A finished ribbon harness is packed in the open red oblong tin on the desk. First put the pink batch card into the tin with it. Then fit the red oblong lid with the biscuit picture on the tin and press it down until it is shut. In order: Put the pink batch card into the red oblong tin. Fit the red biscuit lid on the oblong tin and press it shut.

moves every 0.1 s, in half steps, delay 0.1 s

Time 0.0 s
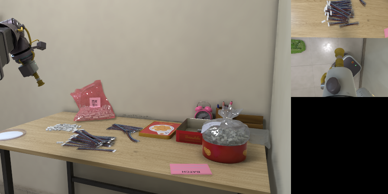C510 R409527469529589534595475483040e400491428

hold
R519504495503506503500
R547510490509514505500
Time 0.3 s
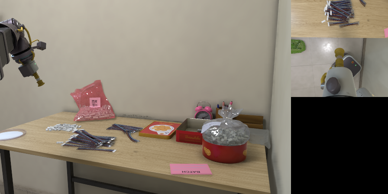C510 R409527469529589534595475482040e400491428

R578518484514524509500
R597524479515530510500
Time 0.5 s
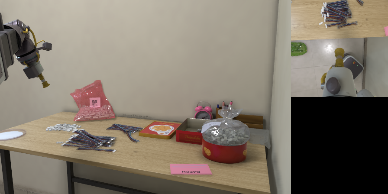C510 R415529467530589536595478476040e404492427

R607528476518532510500
R610530476520532511500
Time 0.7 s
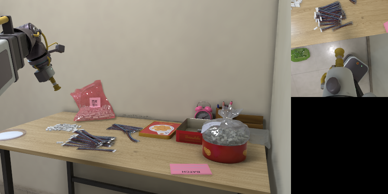C510 R427531465530588538592484464040e412494424

R610530476520532514500
R613530476518534512500
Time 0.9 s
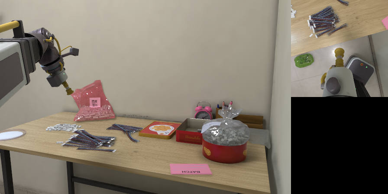C510 R438535463531586540587491452040e421498420

R610530476518532512500
R610532476518530512500
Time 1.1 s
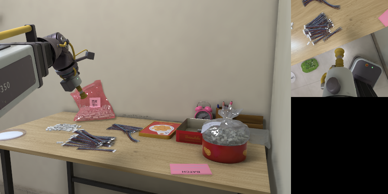C510 R450538460532585542581498442040e431501416

R610534476517528511500
R607536476516528513500
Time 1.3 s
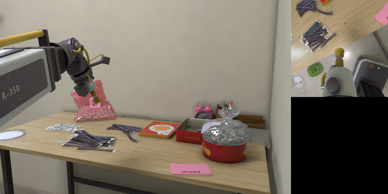C510 R461541458532584544575507434040e440504413

R607536476516528513500
R607538476516526513500
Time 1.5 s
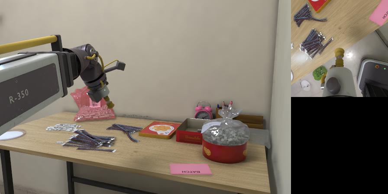C510 R476546455533583546565516426040e453510409

R606540478514524511500
R609544478512524510500
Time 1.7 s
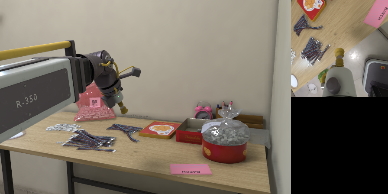C510 R487550453533582547557523421040e462514406

R606546478511524512500
R603550478509524515500
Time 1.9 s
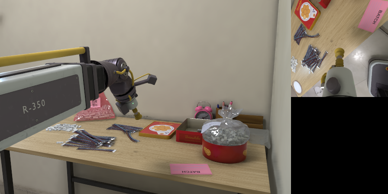C510 R495554451534581548551527419040e467516405

R599554477505524517500
R597560479502528520500
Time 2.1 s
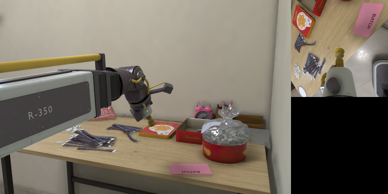C510 R506559449533582547543532415040e476520404

R590564481499530523500
R584564483497532523500
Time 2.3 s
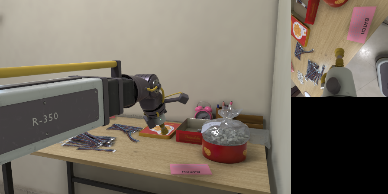C510 R518567446531585544528536411040e490526404

R572562484494532523500
R560560487491532524500
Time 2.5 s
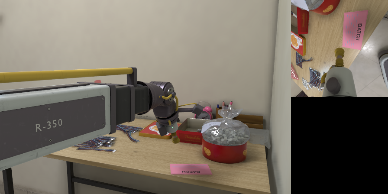C510 R524573445529587540518536409040e494529405

R547554490489528522500
R538544492489524517500
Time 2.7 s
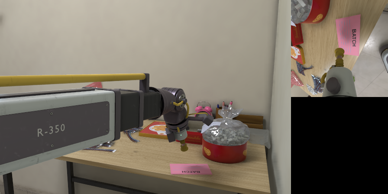C510 R530579444525591534504534406040e501532407

R522528495491516511500
hold
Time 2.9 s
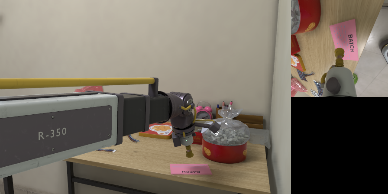C510 R534583443523593529495531405040e507536409

R501502498
hold
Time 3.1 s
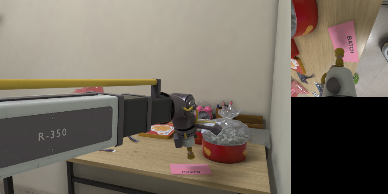C510 R534584443522594527493529405040e508536410

hold
R500506500495506506500
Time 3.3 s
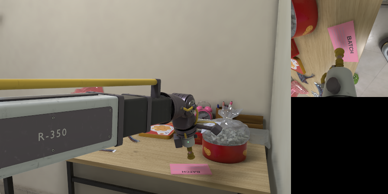C510 R534584443522594527493529405040e508536410

R497512500489512514500
R499520502484516520500
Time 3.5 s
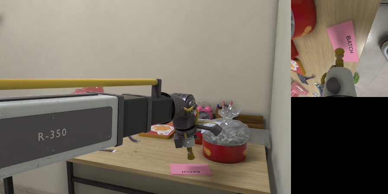C510 R534585443520595525490527404040e509537411

R497524500478520524460
R498530499475522524500
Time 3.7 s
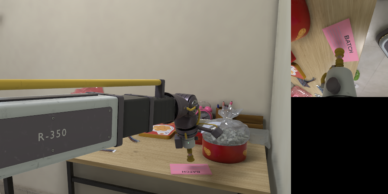C510 R534587443514598517482520404040e511537414

R497532500477522522500
R497532500482516516500
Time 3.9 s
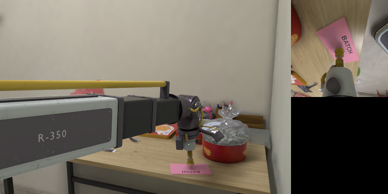C510 R534591443505600506471507405000e516540420

R498526499488510511500
R498516499
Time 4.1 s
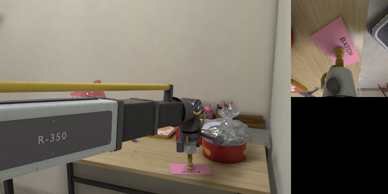C510 R533593443502600502468502405000e517542422

hold
hold
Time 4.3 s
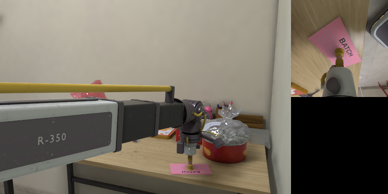C510 R533594443500600500467500406000e518543423

R500474500504496495500
R500442503509492492500
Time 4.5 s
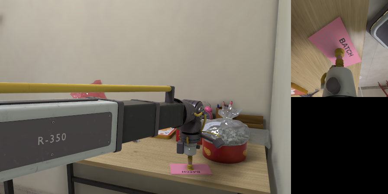C510 R533594443500600500467500406000e518543423

R502408507514488489500
R506396515517484485500
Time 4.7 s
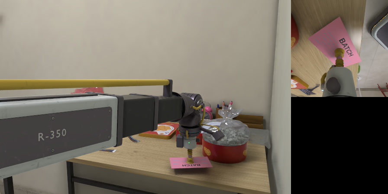C510 R533586443504600504470505405000e517538422

R508390528520480482500
R510394539521478481500
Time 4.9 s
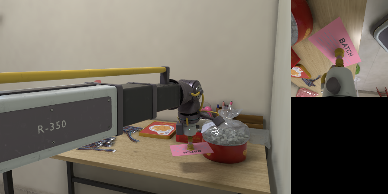C510 R534575445509599511477513404000e515529420

R514408553522478479500
R519420565522478476500
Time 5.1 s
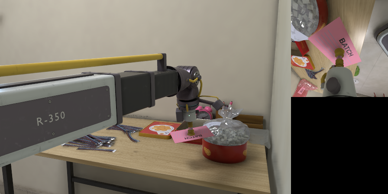C510 R535564450514597520486522403000e513520420

R525438577520476475500
R527454587520476475500
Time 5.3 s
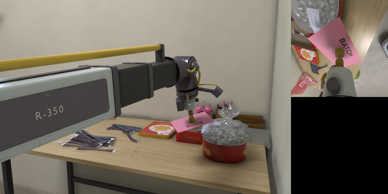C510 R537556457520594528496530405000e513514422

R528472598519476477500
R529486604517476475500
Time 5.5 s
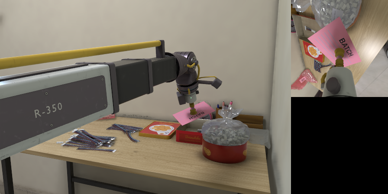C510 R540552466526589537507536407000e513511427

R532496609513476475500
R534504607511476478500
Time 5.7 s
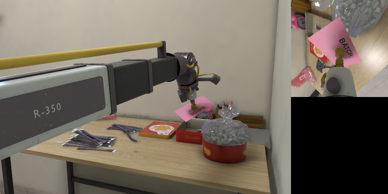C510 R543551478530585544518540410000e514512434

R532514609506476479500
R531522608502478481500
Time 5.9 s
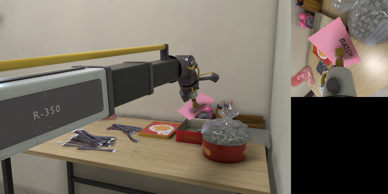C510 R548552492533580550532541414000e518515447

R529530606500478484500
R530532602499480486500
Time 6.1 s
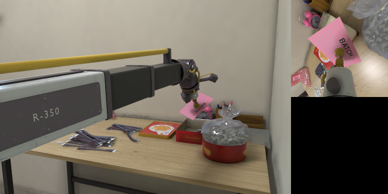C510 R550554500534579552539539416000e519517452

R526532588497482487500
R520528568496486492500
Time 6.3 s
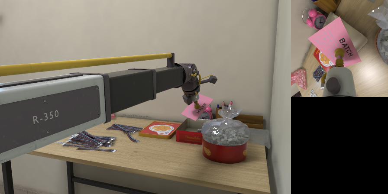C510 R553558511533577554546536419000e523520461

R511516537498492496500
R504504514
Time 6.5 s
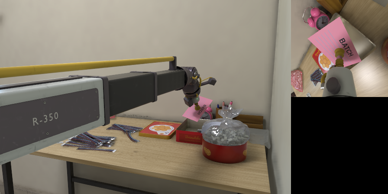C510 R555561517533577554551534421000e525523469

hold
hold
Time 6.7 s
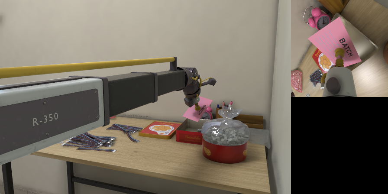C510 R555561518533577555552534421000e526524470

hold
R502506504490498502500
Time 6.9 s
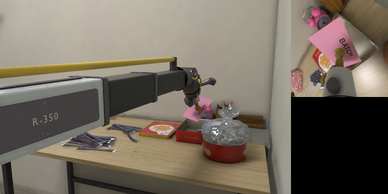C510 R555561518533577555551534421000e526524470

R504514508481496508500
R504520514473492511500
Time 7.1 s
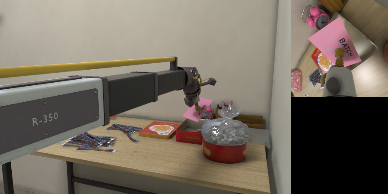C510 R555561519532580552552531420000e526523471

R504522514469490513500
R506524515467490515500
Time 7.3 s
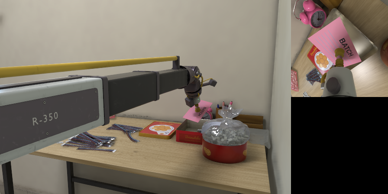C510 R555564520526586544553525419000e529523476

R506526515467490515500
R505526517467490515500
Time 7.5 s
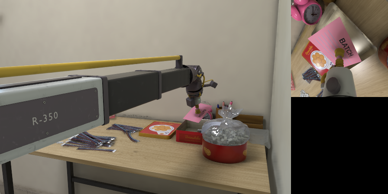C510 R556566522520592534555518418000e532522482

R505528517467490515500
R506532515468490518500
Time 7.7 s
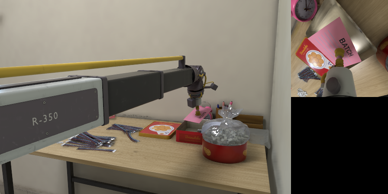C510 R556569523515596524557512419000e536523488

R506538515469490519500
R503556513475492515500
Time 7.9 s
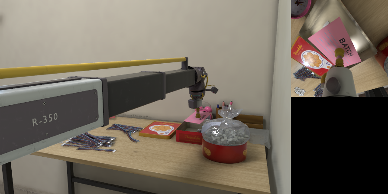C510 R557573525508599513560506420000e539524495

R501574508478494511500
R502576504487496507500
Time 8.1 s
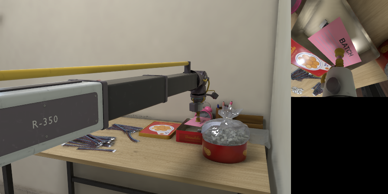C510 R557579526502600504562502421000e543529501

R502566501
R500546500499500502500
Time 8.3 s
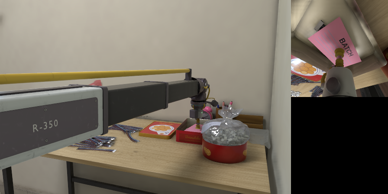C510 R558587526500600500563500422000e544536505

R500530500500500500530
R500514500
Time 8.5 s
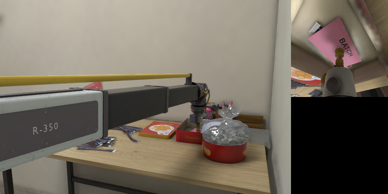C510 R558591527500600500563500422000e545541505

hold
hold
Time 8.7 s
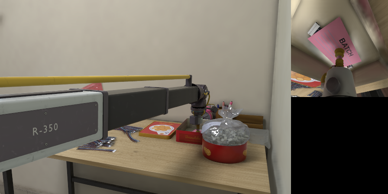C510 R558593526500600500563500422040e545542505

hold
hold
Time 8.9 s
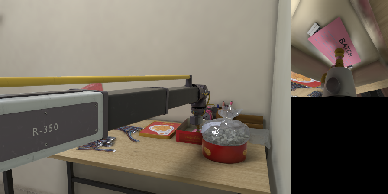C510 R558593526500600500563500422040e545542505

hold
hold
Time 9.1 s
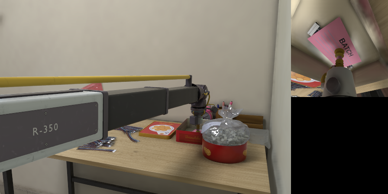C510 R558593526500600500563500422040e545542505

R500478500509500495500
R497456500519500490500
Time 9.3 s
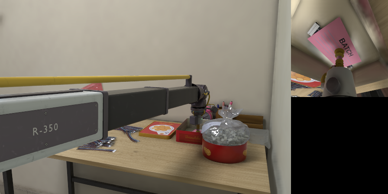C510 R558592527500600500563500422040e545542505

R494436501525500485500
R491430505531502481500
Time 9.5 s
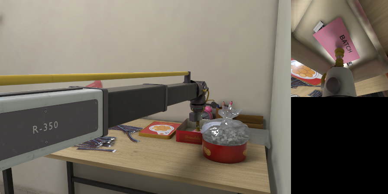C510 R557587527505600509563504422040e543538502

R485430509534502481500
R480434509535500482500
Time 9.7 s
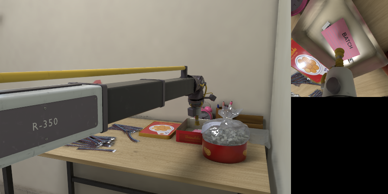C510 R556579527512597520563508422040e539533497

R473444514535500482500
R464450519535500482500
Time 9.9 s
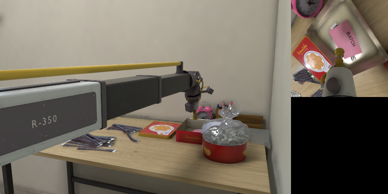C510 R554573528518593532563514424040e534528492

R450462529535500485500
R437474536534498487500
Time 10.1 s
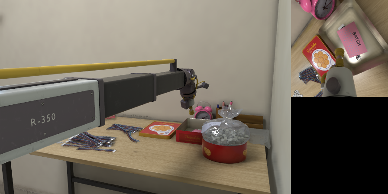C510 R550568531523587543564519426040e528526488

R421488544529498490500
R410498548522498495500
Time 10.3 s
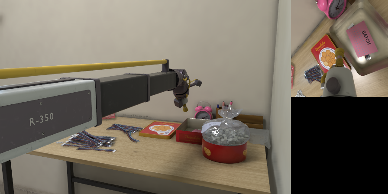C510 R542565535527580553566525429040e520526487

R407516551506500505500
R411532549490500512500
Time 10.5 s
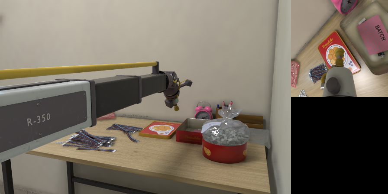C510 R532566540527576559566529431040e511528488

R430548541476500517500
R449558528469500519500
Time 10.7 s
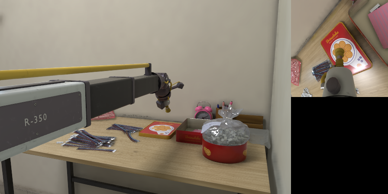C510 R522571546522583552564528429040e502531497

R469556516470502517500
R482544509477502512500
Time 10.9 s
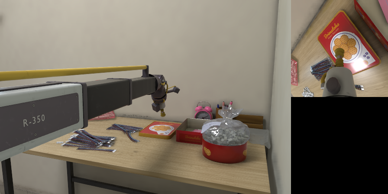C510 R519576547518588544563525426040e502532501

R493524502487502507500
hold
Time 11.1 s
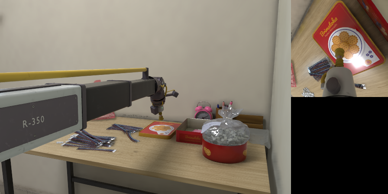C510 R517580548515592538561521424040e501534506

hold
hold
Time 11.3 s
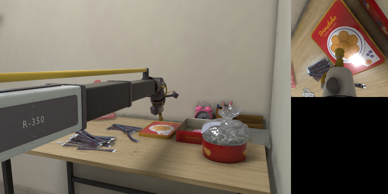C510 R517581548514592537561521423040e502535507

hold
R500506500492500504500
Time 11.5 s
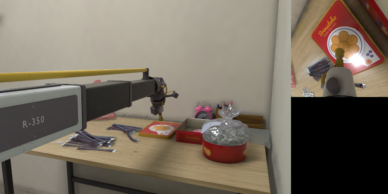C510 R517581548514592537561521423040e502535507

R500514500481500508500
R502520501473502511500
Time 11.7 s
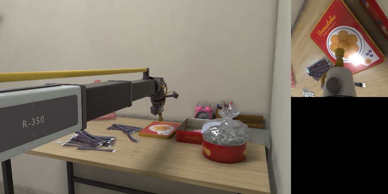C510 R517581548513594533561519423040e502535508

R501524498467502515460
R501530498465502515500
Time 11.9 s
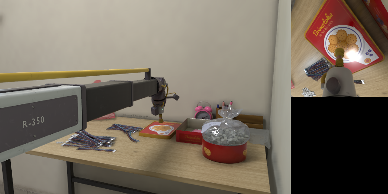C510 R517584548507598520559512420040e505536515

R501532498466502513500
R500530500474502510500
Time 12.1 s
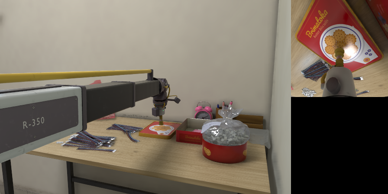C510 R518587548504599510558506419000e506537518

R500526500485500506500
R498516499493500502500
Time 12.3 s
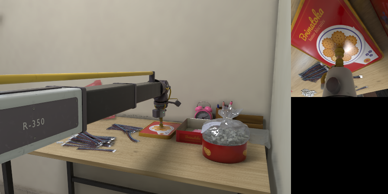C510 R518590548501600502558501418000e508539523

hold
hold
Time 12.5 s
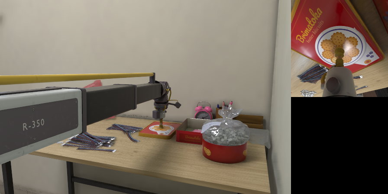C510 R518591548500600500558500418000e509541524

hold
R501474498
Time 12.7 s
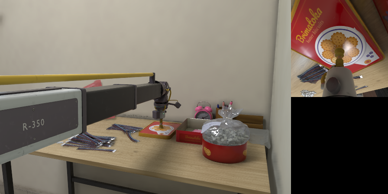C510 R518591548500600500558500418000e508541524

R505440497
R515410491
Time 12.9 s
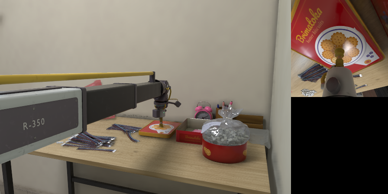C510 R518586548500600500558500418000e509536524

R530402483
R557426469
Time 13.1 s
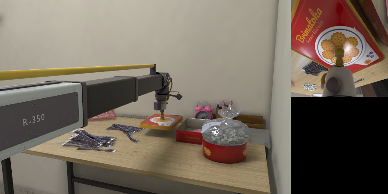C510 R521576546500600500558500418000e511527522

R582454453
R597480445500500497500
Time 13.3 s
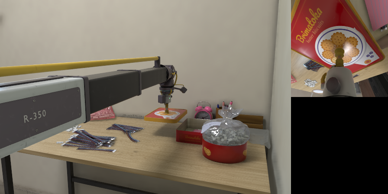C510 R526571543500600500558500418000e514524521

R598490443501500496500
R598500443501500493500
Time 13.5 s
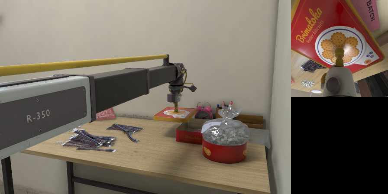C510 R537569537501600500558500418000e523522515

R595512446501500493500
R574528457
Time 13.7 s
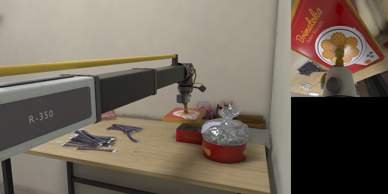C510 R547570531504600501558499418000e532522510

R550538471500500497500
R524528486
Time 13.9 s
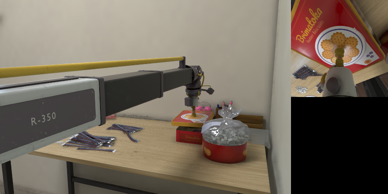C510 R554573527504600501558498418000e538524505

hold
hold
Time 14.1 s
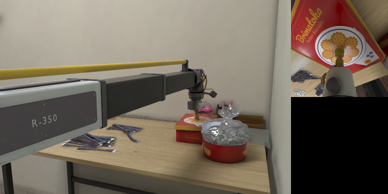C510 R556576526505600501558498418000e541527504

hold
hold
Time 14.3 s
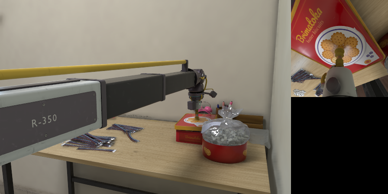C510 R556576526505600501558498418000e541527504

R502508501
R503514503503500500500
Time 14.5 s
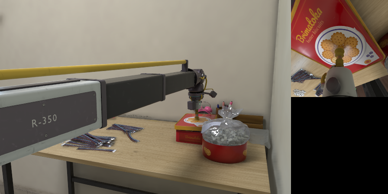C510 R556576526505600501558497418000e541527504

R509512505
R512506504500500500500
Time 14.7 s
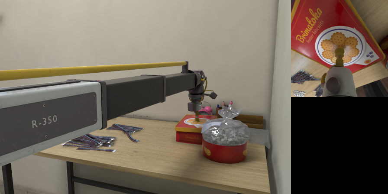C510 R556578526505600502558498418000e541529504

R510506503499500504500
R503510503498500509500
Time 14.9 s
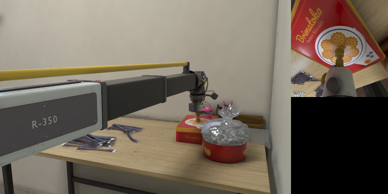C510 R558578527505600501558498418000e542529504

R500516500498500509500
R496518499
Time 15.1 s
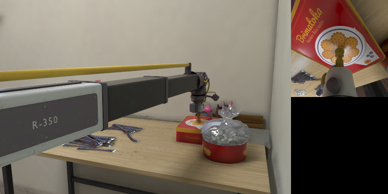C510 R558579527502600501558500418000e544530505

R497514497500500503500
hold
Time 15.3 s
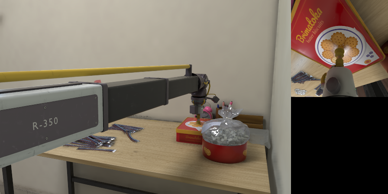C510 R558581527500600500558500418000e545532505

hold
R500514500500500500530
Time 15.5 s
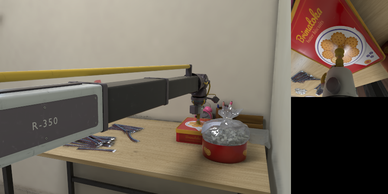C510 R558581527500600501558501418000e545532505

R500520500
R500528500
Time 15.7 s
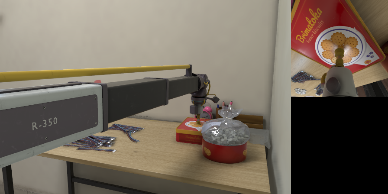C510 R558581527500600501558501418000e545532505

R500534500
R500524500
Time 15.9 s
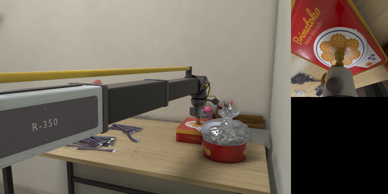C510 R558583527500600501558501418040e545534505

R498526499
hold
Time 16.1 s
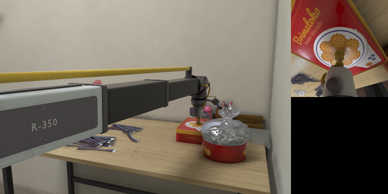C510 R558583527500600501558501418040e545535505

hold
R498504499
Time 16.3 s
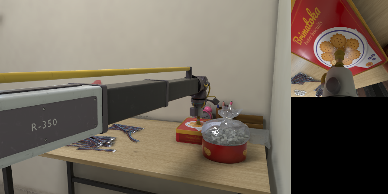C510 R558583527500600501558501418040e545535505

R498478499503500497500
R498442499512500492500
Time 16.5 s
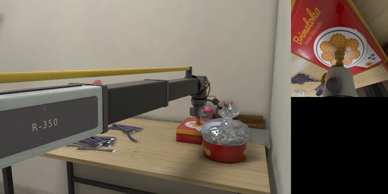C510 R558583527500600501558501418040e545534505

R497420497521500486500
R495424491527500483500
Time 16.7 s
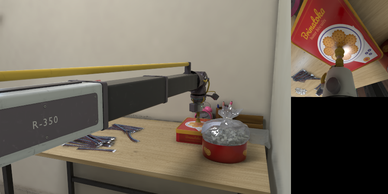C510 R558576527504600506558503418040e543529503

R491440482530500483500
R485450475531500481500
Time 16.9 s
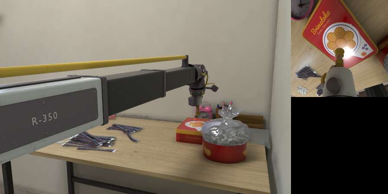C510 R557568526510598516558507419040e540522498

R483456470531500481500
R480460468531500481500
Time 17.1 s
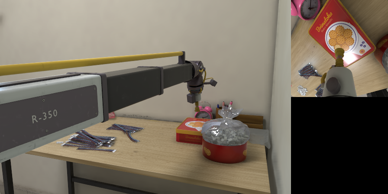C510 R555562522518594529559514420040e533518486

R480462468531500481500
R478464467531500481500
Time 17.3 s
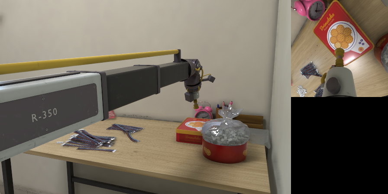C510 R553559519522590537560517422040e531517482

R479466465530500483500
R481470469525500485500
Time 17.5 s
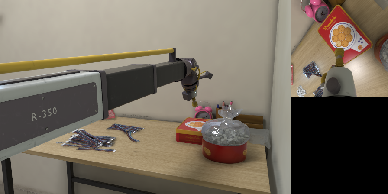C510 R551555516528584547561522424040e526516474

R486476476520500488500
R492488488511500493500
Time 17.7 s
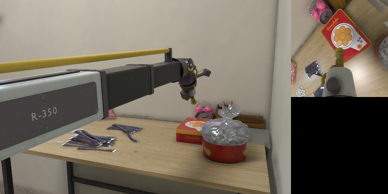C510 R549552513532578554562525426040e521516466

hold
R500500500
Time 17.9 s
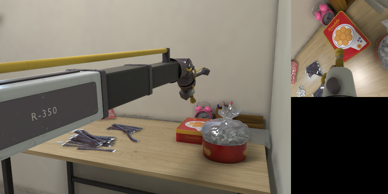C510 R548551512534576556563526427040e519516463

hold
hold
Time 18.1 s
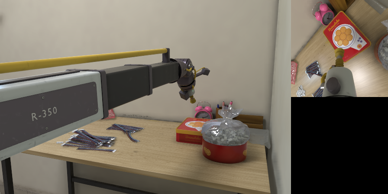C510 R548551512534576556563526427040e519516463

hold
hold
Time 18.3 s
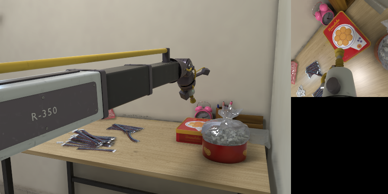C510 R548551512534576556563526427040e519516463

hold
hold
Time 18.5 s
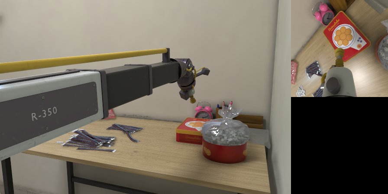C510 R548551512534576556563526427040e519516463

hold
hold
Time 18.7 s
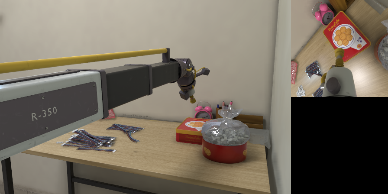C510 R548551512534576556563526427040e519516463

hold
hold
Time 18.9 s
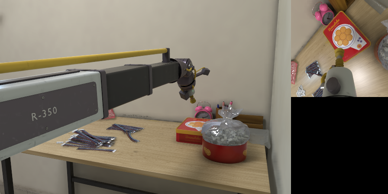C510 R548551512534576556563526427040e519516463

hold
hold
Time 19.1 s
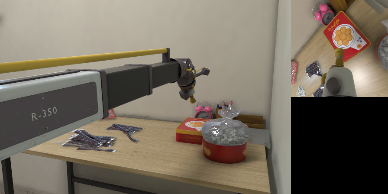C510 R548551512534576556563526427040e519516463

hold
hold
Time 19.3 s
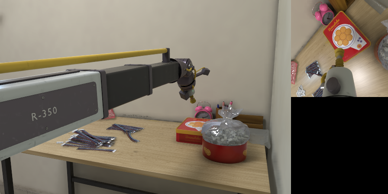C510 R548551512534576556563526427040e519516463

done
